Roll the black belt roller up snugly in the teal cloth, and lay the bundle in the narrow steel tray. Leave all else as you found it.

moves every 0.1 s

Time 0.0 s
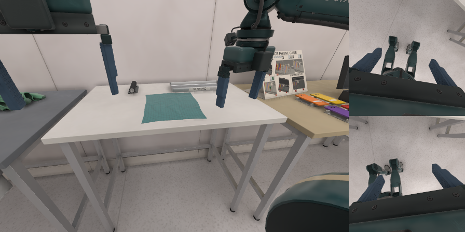C530 R545537335500600500589500546110e605499293 L464521298500600499589500546110e420480238 E474530

hold
E510506
E535521
E566539
E588552
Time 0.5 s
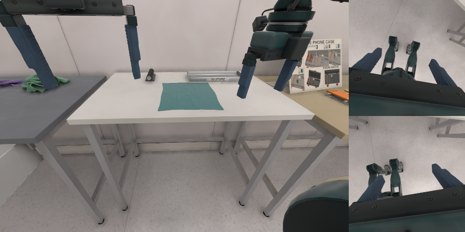C534 R557536330500600500594500535110e612498281 L473519302500600499594500535110e422478248 E480534

E591553
E571542
hold
hold
hold
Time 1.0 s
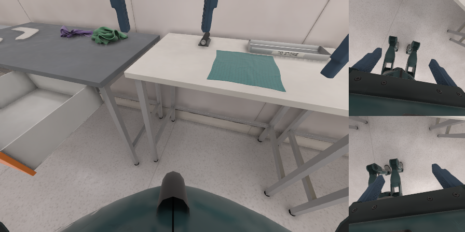C546 R589531308500600500600500501110e624493244 L500515310500600499600500501110e434474277 E500546

hold
hold
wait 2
B502499499
B508497495
B518493490
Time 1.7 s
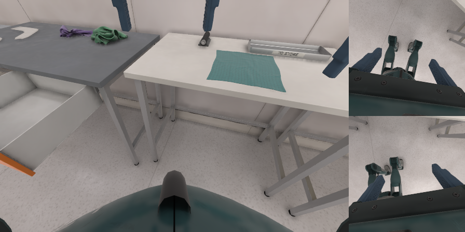C546 R589531307500600501600500501110e624493243 L500515311500600500600500501110e434474276 E500546

B528490485
B537486481
B544483477
B551480473
B557478469
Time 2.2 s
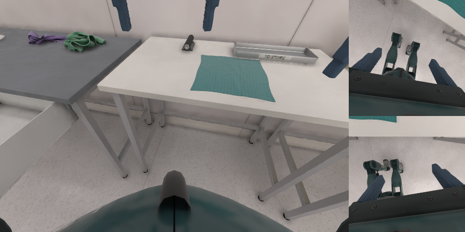C546 R589531307500600501600500501110e624493243 L500515311500600500600500501110e434474277 E500546

B561476467
B563474466
B564474465
B564474465
B563475466
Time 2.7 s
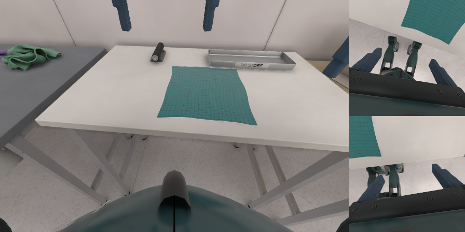C546 R589531307500600500600500501110e623493241 L500515311500600499600500501110e433474273 E500546

B560476467
B556478469
B550480473
B543483477
B536486481
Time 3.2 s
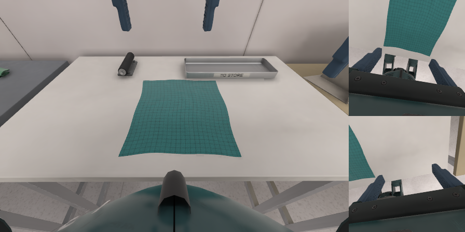C546 R589531307500600500600500501110e623493242 L500515311500600499600500501110e433474274 E500546

B527490485
B518494490
B508497495
hold
hold
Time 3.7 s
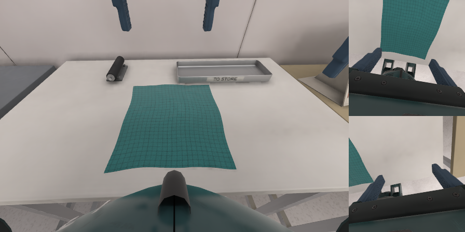C546 R589531307500600500600500501110e624493243 L500515311500600499600500501110e434474277 E500546

hold
hold
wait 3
R501500500
R502500499500501501500
R503500497501502501500
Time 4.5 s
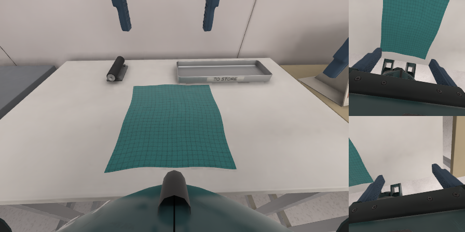C546 R589531307500600500600500501110e624494243 L500515311500600499600500501110e434474277 E500546

R505501496501503501500e503503492
R506501495501504502500e503503490
R507501494501505503500e504506490
R508502492501505503500e506508489
R508503492501505504500e507510488
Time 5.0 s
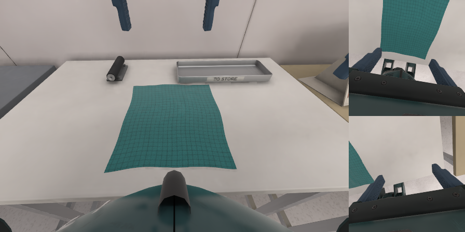C546 R593532304496600503600505493110e627497238 L500515311500600499600500501110e434474277 E500546

R508504491501506504500e507511487
R507505491501507505500e507514487
R506506491501507506500e508516487
R505507491501506507500e508517487
R504508491501505507500e508519488
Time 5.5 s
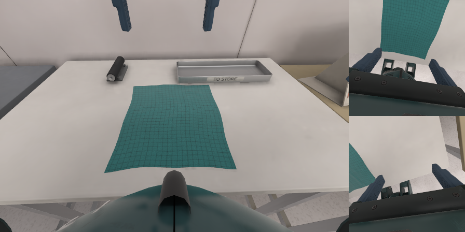C546 R596534300487599506598514483110e631505231 L500515311500600499600500501110e434474277 E500546

R501509491500505507500e508521490
R499510492500505508500e508523493
R496510494500504509500e508524495
R493511495500502509500e507525498
R490511496500501508500e506524501
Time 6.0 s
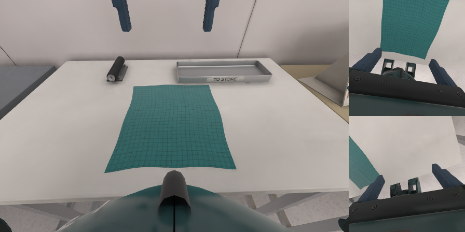C546 R595539296473596508593528475110e635518227 L500515311500600499600500501110e434474277 E500546

R487510497500500508500e506525504
R484509498499499508500e506525508
R481508498499498507500e505525513
R478507499499497506500e504522516
R476506499499496505500e503518519
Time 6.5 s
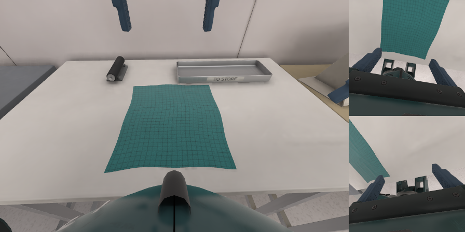C546 R587544295460591507588541476110e638530232 L500515311500600499600500501110e434474277 E500546

R475505499499494504500e502514521
R474503498499493503500
R474501498499493501500e499509524
R474501497499494500500e498504525 Le499498501
R475500496499494498500e497499524 Le499500501
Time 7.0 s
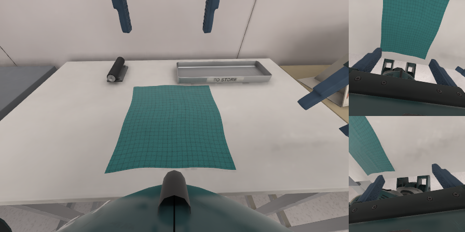C546 R572547294455589500589544486110e638536244 L500516311500600499600500501110e434474277 E500546

R477500495500493497500e496496523 Le500502501
R478500494500493496500e495493522
R480500493500494494500e495490521
R483500493500495493500e494487520
R485500493501495493500e494484516
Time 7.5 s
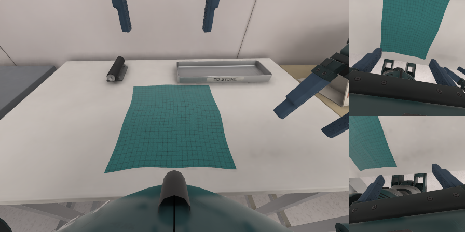C546 R561546291465593495594535496110e635531256 L500515311500600499600500501110e434474277 E500546

R488500493501496492500e493482515
R490501493501497491500e494482513
R492502493501498491500e493480510
R494501494501498492500e493480507
R497501494501498492500e494482505
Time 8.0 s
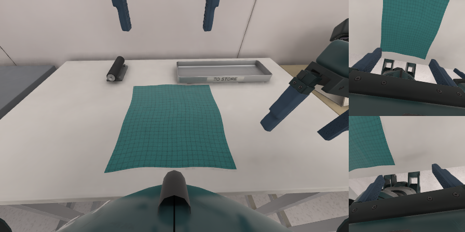C546 R556547287480598496598520502110e631521262 L500515311500600499600500501110e434474277 E500546

R498501495501499492500e494482504
R499501495502500492500e494483503
R500501496502501493500e494484501
R501501497501501494500e495486500
R501501498501501495500
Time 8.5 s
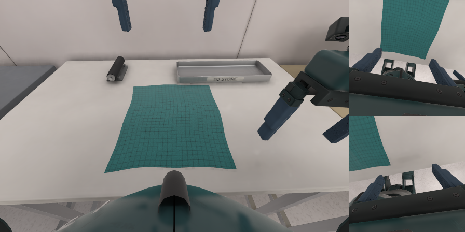C546 R555547285494600498600507502110e628512264 L500515311500600499600500501110e434474277 E500546

R501501498501501495500e496490500
R501501498501500496500
R501500498501500497500
R501500499
hold
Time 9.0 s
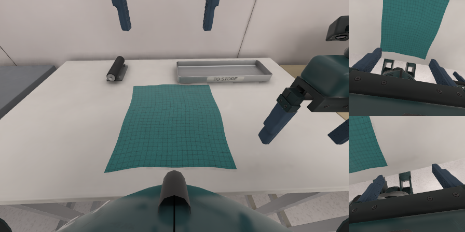C546 R556547284500600500600500502110e627509264 L500515311500600499600500501110e434474277 E500546

hold
L492504510500500500460
L483508522501500500460
L473513534502499500460e485509508
L467516541502499500463e483511509
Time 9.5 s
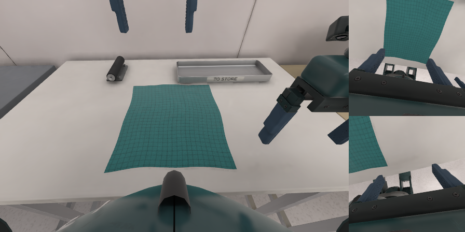C546 R556547284500600500600500502110e627509264 L494518319500600501600500502091e430477280 E500546

L464517545502499500500e483514512
L464518546502500500500e484516513
L464518545502500500500e487517513
L464518545503499500500e489517513
L464518545503499500500e492517513
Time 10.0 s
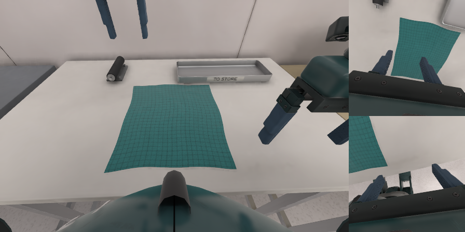C546 R556547284500600500600500502110e627509264 L476527340500600503600500502063e423485286 E500546

L465519545503499500500e495517514
L465520545e498518515
L465520545503499500500
L465521545
L466521544503500500500
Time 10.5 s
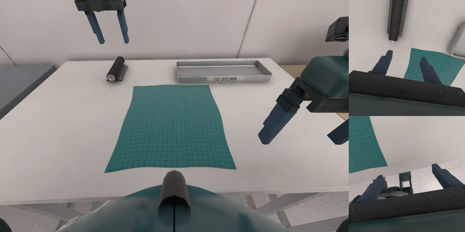C546 R556548284500600500600500502110e627509264 L455539366501600508600499504063e422496295 E500546

L470521541503500501500
L474520536
L481518527
L488515518501500500500
L495509509
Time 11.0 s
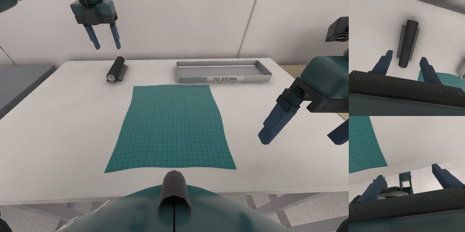C546 R556548284500600500600500502110e627509264 L442549382500600510600500504063e429507303 E500546

L499503503
hold
hold
hold
L501514500
L502530499500499500500
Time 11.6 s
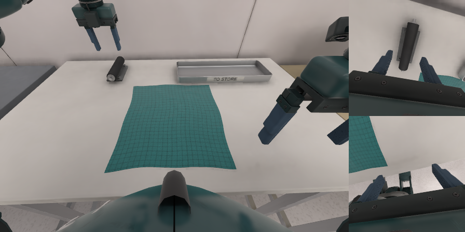C546 R556548284500600500600500502110e627509264 L442552383500599510600500504063e428508304 E500546

L502541499
L502542500500499500460
L501532501501500500460
L500519501500500499460e498504501
L500508501e502500500
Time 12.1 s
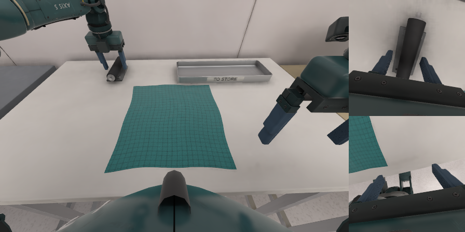C546 R556548284500600500600500502110e627509264 L443569383500599510600500505063e423514304 E500546

L501502501500500500500e502500500
hold
L500499500500500500460
L500500500500500500460
L500500500500500500462
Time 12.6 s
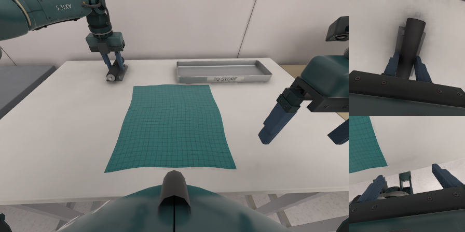C546 R556547284500600500600500502110e627509264 L443570383500599510600499505034e423513304 E500546

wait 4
L499500499
hold
hold
hold
L501491497
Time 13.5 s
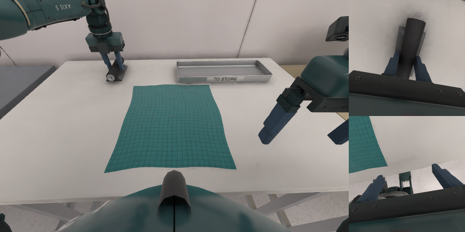C546 R556547284500600500600500502110e627509264 L443570382500599510600500505034e423513304 E500546

L505482491
L518473478501497500500
L529471464500492500500
L535476456500482500500
L537485453499473499500
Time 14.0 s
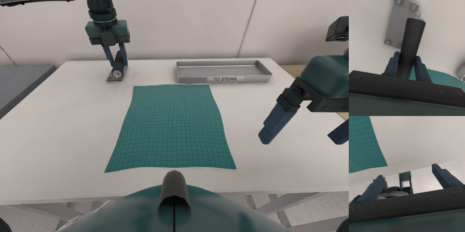C546 R556547284500600500600500502110e627509264 L453558369498599511598500518034e418502297 E500546

L538492451499468499500e503472483
L539495451499467499500e509472485
L539497451499467500500e514475487
L539499451499468500500e517477488
L539502451500468500500e521478488
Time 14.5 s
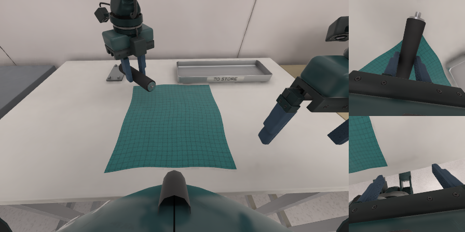C546 R556547284500600500600500502110e627509264 L474556344493599508572500570034e423488289 E500546

L539503451500467499500e525478488
L539505451499467499500e528479488
L538507452499468500500
L535510456500470500500
L531512462500473500500
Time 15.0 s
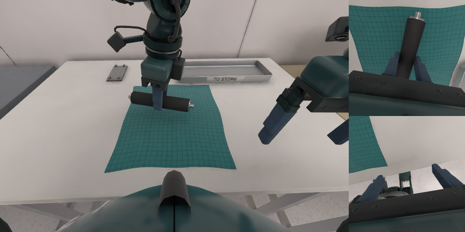C546 R556547284500600500600500502110e627509264 L495560317489599502517499599034e438478283 E500546

L523512472500479499500
L515512482500485499500
L507508491500492500500
hold
hold
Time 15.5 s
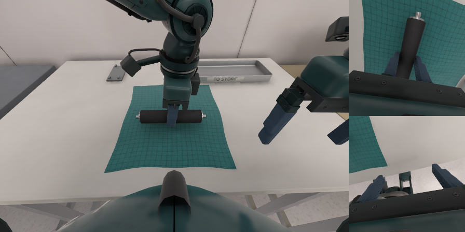C546 R556547284500600500600500502110e627509264 L501565310489599500498499600034e446476282 E500546

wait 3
L501499500
hold
L501499500
hold
hold
L501509503e505502503
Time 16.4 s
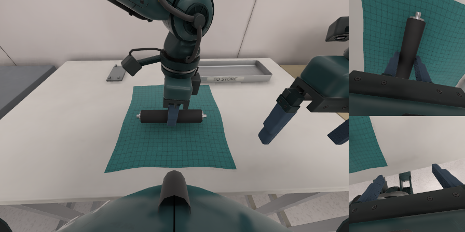C546 R556547284500600500600500502110e627509264 L501564310489599500499500600034e446476282 E500546

L502519505e508506507
L502518505e507507507
L501511502500500499520e504504504
hold
hold
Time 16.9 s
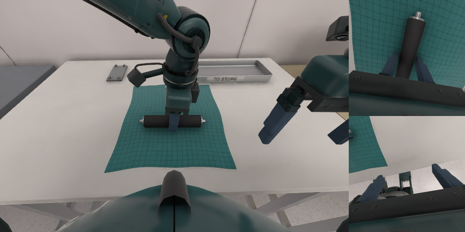C546 R556547284500600500600500502110e627509264 L502571312490599500499500600045e448478284 E500546

hold
hold
hold
L500487500
L499475499
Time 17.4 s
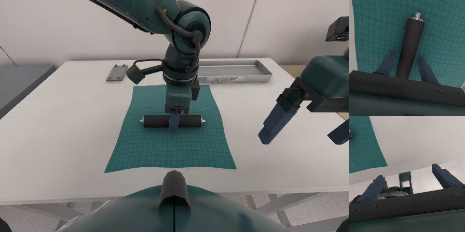C546 R556547284500600500600500502110e627509264 L502570312490599500499500600054e448478284 E500546

L496471496499502500500
R499500500500500500460 L492476491499507500500
R495502500499500500460e496494502 L487481485498517498500
R490504498498500500460 L482486480497527497500
R484506498498500500460 L479492478496532496500e462504496
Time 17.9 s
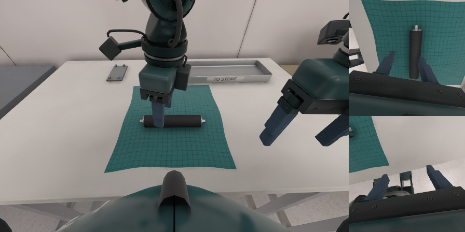C546 R554548284500600499600500501087e625507265 L497557306493600500522502598054e435475279 E500546

R480508498497500500460 L478496477495533497474e463507497
R478510497497500500460 L478498476495534497500e463510498
R478510497496500500460 L478500476495533496500e464513499
R478510497496500500468 L478502476496533496500e465515499
R479510498497501500500 L479504477496533496500e467517499
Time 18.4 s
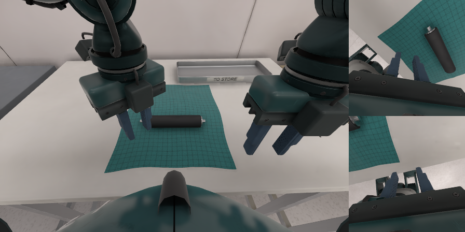C546 R542553282500600493600500502042e617502274 L485557294499600495574504567028e416481278 E500546

R479511498497500500500 L479505477496533496500e470519499
R480511498497500500500 L479506477496533497500e472520499
R482512498497500500500 L481508479496531497500e476519500
R485512498497500500500 L484510483496527497500e481518501
R490510499 L489510488497521498500e487514502
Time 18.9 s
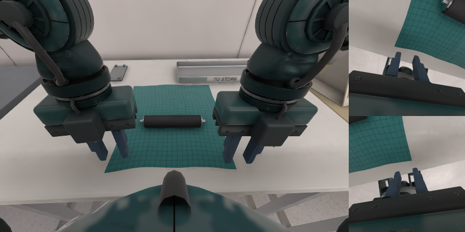C546 R532560281501599487600499501028e607499283 L475560282501599488599501516028e402491277 E500546

R494508499499500501500 L493510492498515499500e493510503
R498505499 L497506496499508500500
L499502499499502500500
hold
hold
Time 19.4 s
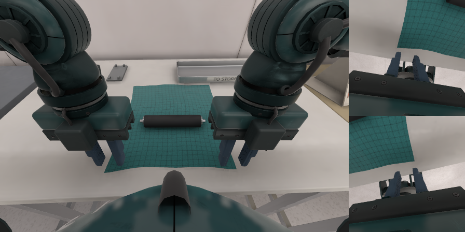C546 R531562281500599486600500501028e606499285 L473563280500599486600500502028e400494278 E500546

R497512505 L499512502500500500500
R494523509 L498523504
R495524508 L498524504
R498518503 L499518501
R500512499500500500500 L500512499e503500503
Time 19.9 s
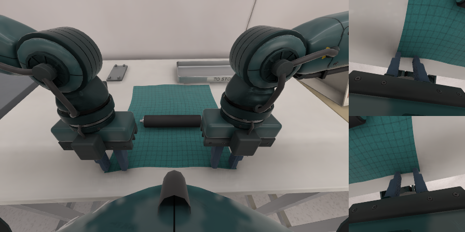C546 R529571284500599486600500501028e603503290 L472572281500599486600500502028e400497282 E500546

R500508499500500500493 L501508500500500500493
R499504500500500500500 L502503501
R497503500500500500490 L503503500500500500490
R496503500499500500490 L504503500500500500490
R495503500499500500491 L504503500500500500491
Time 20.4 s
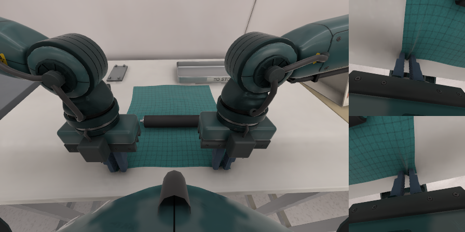C546 R528572284500599486600500501008e602503291 L474573282500599487600500501009e402496283 E500546

R495503500500500500494e494497502 L505503500499500500494
R495503500e494496502 L505503500
L503503500
R498503500499500500500
hold
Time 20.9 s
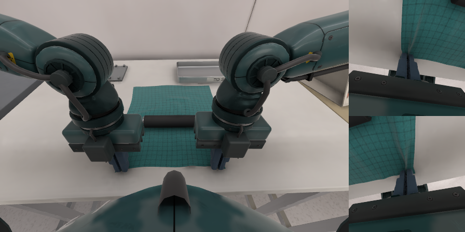C546 R526572284500599486600500501004e600502292 L475573282500599486600500501003e404496284 E500546

hold
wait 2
R500495502 L501495502
R500486506 L501485506
R500475511499500500495 L500474511499500500495
R500469516 L500469516
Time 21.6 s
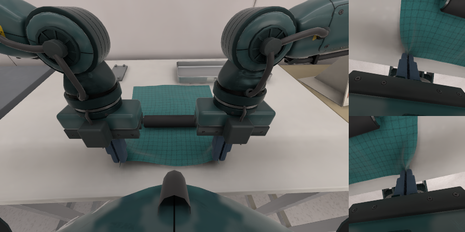C546 R526565287501599485600500501002e600501291 L475566285500599485600500501002e403495283 E500546

R499470526498500500500e499495497 L500470526498500500500e500497497
R499475535497500500500e495498502 L500475536497500500500e504499502
R499485542496500500500e492503508 L500484543496500500500e508503510
R500495546496500500500e489507512 L500494546496500500500e511507516
R500507545496500500500e487510515 L499506546496500500500e513510518
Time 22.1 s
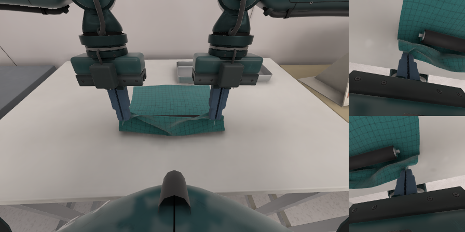C546 R526556305500598479600500501002e598501293 L475557303500598479600500502002e406496286 E500546

R500515542497500500500 L499515543497500500500
R500522535498500500500 L500522536498500500500
R500527528 L500526529498500500500
R499525519499500500500 L500525521
R500520512499500500520 L500521513500500500520
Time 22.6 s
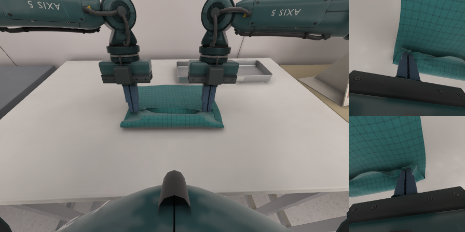C546 R525568322500596473600500501003e592509300 L475569321500597474600500501002e411504295 E500546

R500514506 L500514507
R500509503 L500508503
L500503501
L500501500500500500500
hold
hold
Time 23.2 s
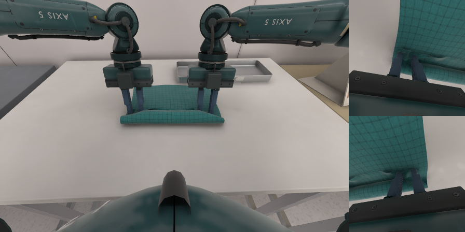C546 R526571323500596474600500501022e591512301 L475572322500597474600500502022e412506296 E500546

hold
hold
R499493500 L499491500502500500500e500491495
R497485500502500500500 L497482499503500500500
R494478498510500500500e500480491 L493476499505500500500
R490477497520500500540 L488475499505500500500
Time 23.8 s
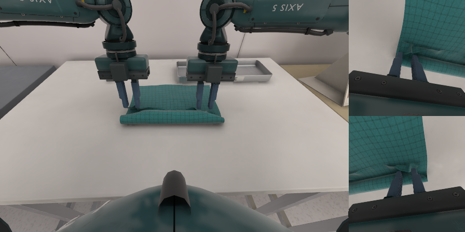C546 R524565323500598479600500501022e591508299 L473565322500598478600500502022e410502293 E500546

R485479497527500500540 L483475498506500500500
R481483496530500500540 L480477497506500500500
R478487496530500500540 L477481498506500500500
R476490495531500500540 L475483497505500500500
R475494495531500500538e475471489 L474485497505500500500
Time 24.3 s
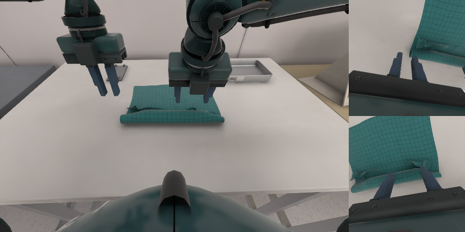C546 R513556321500592538600499501065e588493292 L461553321501599490600499502022e400499284 E500546

R475497495530499500500e466472490 L474486497506500501500
R477500496529500500500 L474488497506500501500
R479503497527500500500 L476491498505500500500e483501481
R483505497522500501500 L480494498504500500500
R488505498517500501500 L485495499
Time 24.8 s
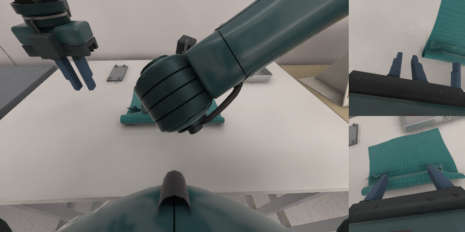C546 R502557319499567575600499501090e567482289 L450548320501600499600499502022e391500274 E500546

R494503499509500500500 L491497499501500501500
R498501500503500500500 L497499500501500500500
hold
hold
R500511502
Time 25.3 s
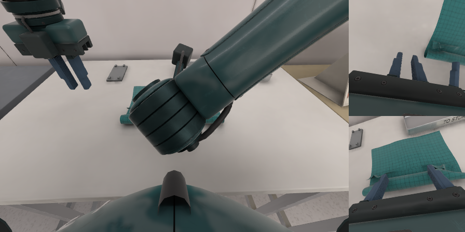C546 R500558319499560580600500501090e561482289 L447547319500600500600500502022e389501272 E500546

R500520505
R500517514
R500510524
R500514529
R500518531
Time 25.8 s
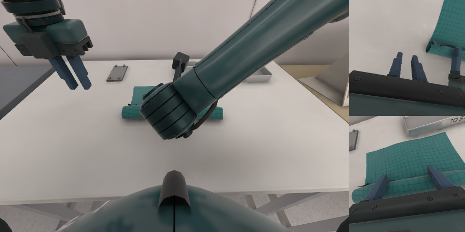C546 R500565330499559581600500501090e560487293 L447548319500600500600500502022e389501272 E500546

R500519531e501513510
R500519529
R500516523
R500511516
R500496512
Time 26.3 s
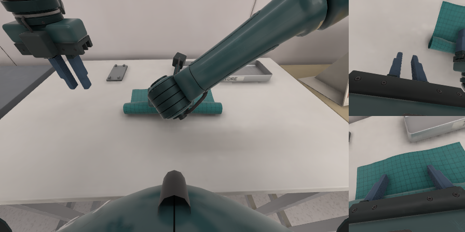C546 R500570342500560580600499501090e561492298 L447547319500600500600500502022e389501272 E500546

R499483509
R499473496
R500471478
R501480465
R501491462
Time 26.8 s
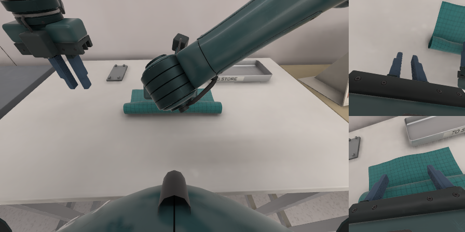C546 R500559333499560580600500501090e564485292 L447547319500600500600500502022e389501272 E500546

R500498475
R500500491
hold
hold
R500509500
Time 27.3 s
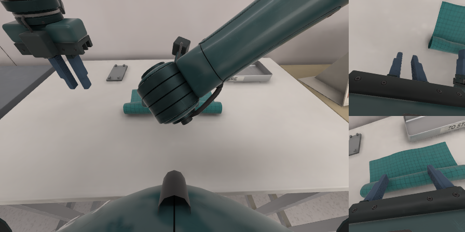C546 R500558329499560580600500501090e563484290 L447547319500600500600500502022e389501272 E500546

R500516502e492505505
R500515512e495507507
R500511522e501508508
R499515530e502513511 L500501501
R499519531e502516513
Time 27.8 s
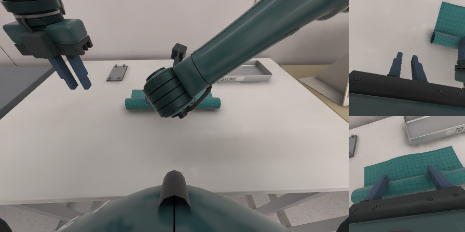C546 R500564339500559581600499501090e562487294 L447547319500600500600500502022e389501272 E500546

R500520530e503517514
R500520527e501516512
R500516523498500501500e500512509
R500510516
R500496512
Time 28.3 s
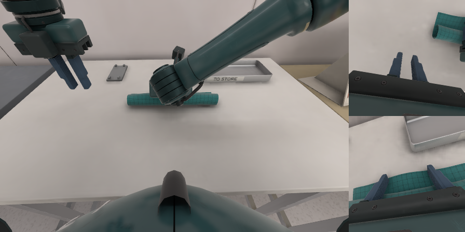C546 R500570351500561580600499501090e562493299 L447547319500600500600500502022e389501272 E500546

R499482508
R499473496
R500472479
R501481466
R501491463
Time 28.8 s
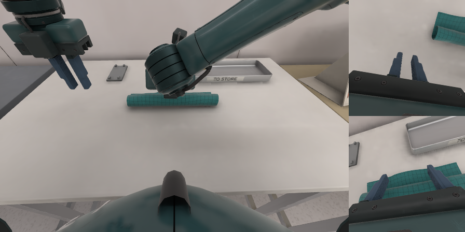C546 R500559342499561580600500501090e565487293 L447547319500600500600500502022e389501272 E500546

R501498476
R500500491
hold
hold
R500509498
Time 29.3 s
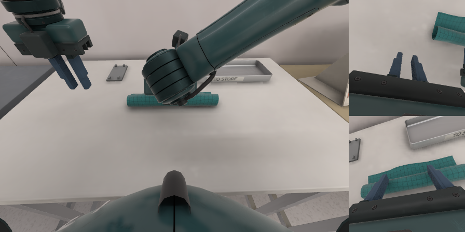C546 R500559338499560580600500501090e565485292 L447547319500600500600500502022e389501272 E500546

R500517498
R500515509e495507506
R500511521e498508507
R500515529e500513510
R500518531e500515512
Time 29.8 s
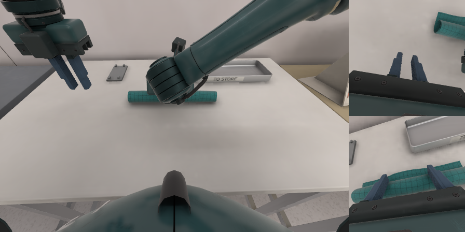C546 R500563346500559581600499501090e562489295 L447547319500600500600500502022e389501272 E500546

R499519531
R499518529
R500516522
R500511515
R499497509
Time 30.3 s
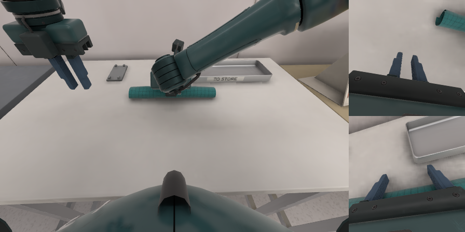C546 R500569359500560580600499501090e562495300 L447547319500600500600500502022e389501272 E500546

R499485505500499501490
R500480503501500502490
R500485501499503502478
R500488500495513508500
R499488499491523514500
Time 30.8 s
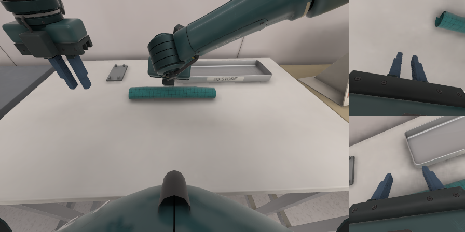C546 R500561360504564576599507489066e563493298 L447547319500600500600500502022e389501272 E500546

R499489498488528517500
R499490497488529517500
R500490495488529518500
R500491493488529518500
R500492492488529518500e497502501
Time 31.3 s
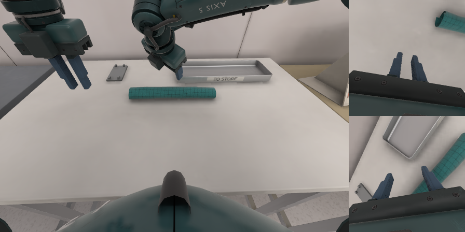C546 R500555357514583554572528437066e561495299 L447547319500600500600500502022e389501272 E500546

R499494491488528517500
R500495490488528517500
R501497490488528517500
R500499490488527517500
R500501490489525515500
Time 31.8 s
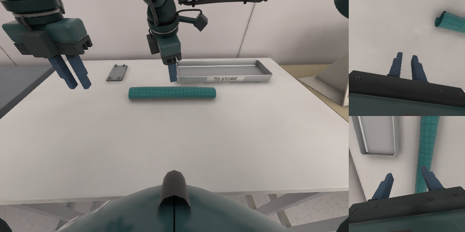C546 R500554352507596527522525406066e562497301 L447547319500600500600500502022e389501272 E500546

R500501492491521512500
R500501494493516510500
R500501497
R500501499499502502500
hold
hold
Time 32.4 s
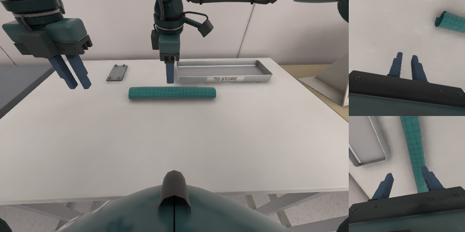C546 R500554350500598519501519402066e566499302 L447547319500600500600500502022e389501272 E500546

R500511494
R500522488500499500500
R501531487
R501533490500499500460e504506503
R500527494500499500460
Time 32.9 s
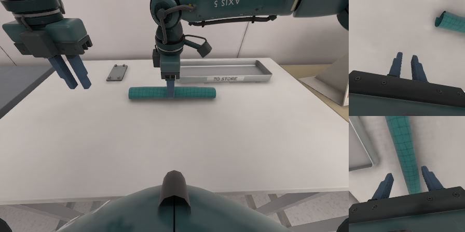C546 R500566345499598519503519402063e568501303 L447547319500600500600500502022e389501272 E500546

R500516498500500500460
R500507500500500500460
R500502500500500500460
R500500500500500500490
R500500500500500500490
R500500500500500500490
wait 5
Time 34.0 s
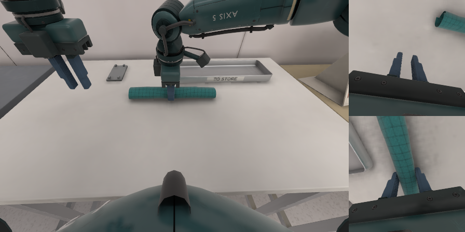C546 R500570345499598519503519402037e568502303 L447547319500600500600500502022e389501272 E500546

R503490502
R508480506
R520471516500500500500
R532469525
R540473531
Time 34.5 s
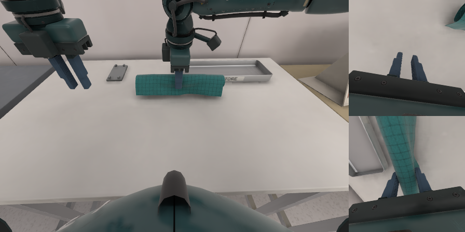C546 R508560351499598519503519402037e573501302 L447547319500600500600500502022e389501272 E500546

R543480533
R545487535
R546490535
R546494535
R546496535
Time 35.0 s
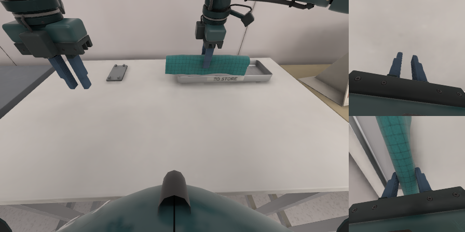C546 R531553369499598518503518402037e581504302 L447547319500600500600500502022e389501272 E500546

R543499533501499499500
R539501529
R530504523
R520506516
R510504508
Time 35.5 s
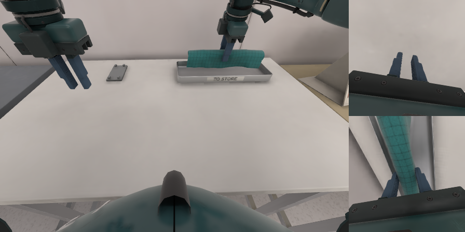C546 R549555383499598518504518402037e581510304 L447547319500600500600500502022e389501272 E500546

hold
R500499500
R500499500
R500499500
hold
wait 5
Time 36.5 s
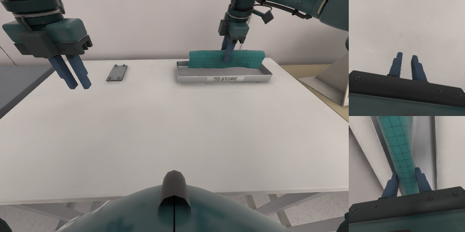C546 R550556383500598519504519402037e581511305 L447547319500600500600500502022e389501272 E500546

R500510506
R500521510
R500524506500499500500e499508503
R499518498
R500513491
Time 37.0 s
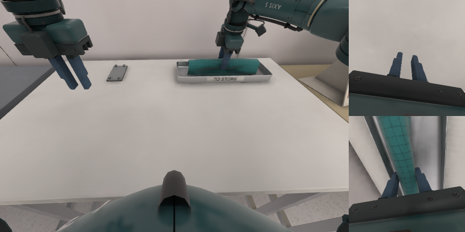C546 R550565386500598519505519402037e581514306 L447547319500600500600500502022e389501272 E500546

R500512489
R500509489
R500507489500500501517
hold
R500499497
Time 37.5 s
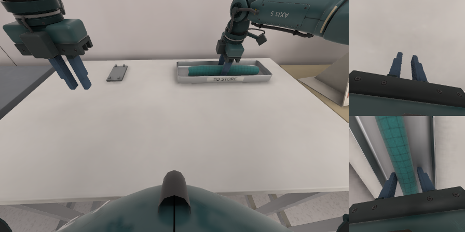C546 R550569381499598520504520402051e587514304 L447547319500600500600500502022e389501272 E500546

hold
R500500500
hold
hold
hold
hold
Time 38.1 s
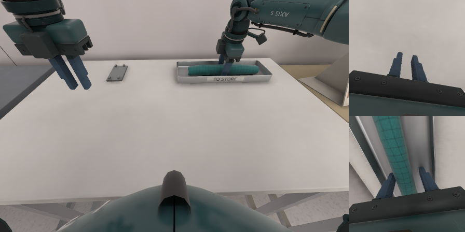C546 R550569381499598519505519402054e587514304 L447548319500600500600500502022e389501272 E500546

R500486495
R500471489
R500457481
R500454473500500500516
R500455467
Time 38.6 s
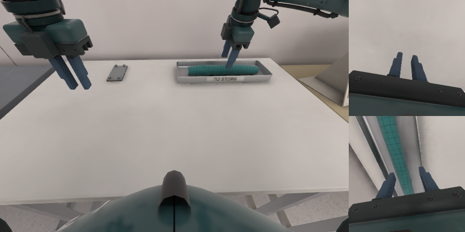C546 R550553373499598520505520402058e591506299 L447548319500600500600500502022e389501272 E500546

R500459465
R501467467e512480481
R501476472
R500487483
hold
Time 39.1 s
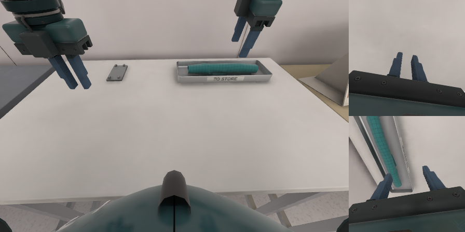C546 R551537358499598520505520402070e598498290 L447547319500600500600500502022e389501272 E500546

R500500500499500500500
hold
hold
hold
hold
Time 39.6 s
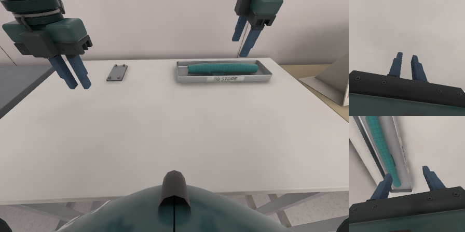C546 R551537358499598519505519402070e598498290 L447547319500600500600500502022e389501272 E500546

hold
hold
hold
hold
hold
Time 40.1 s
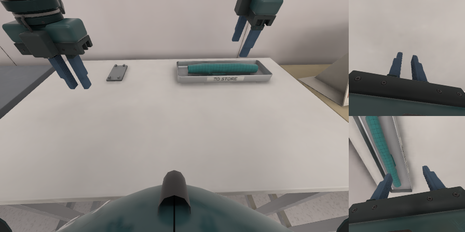C546 R551537358499598519505519402070e598498290 L447547319500600500600500502022e389501272 E500546

done
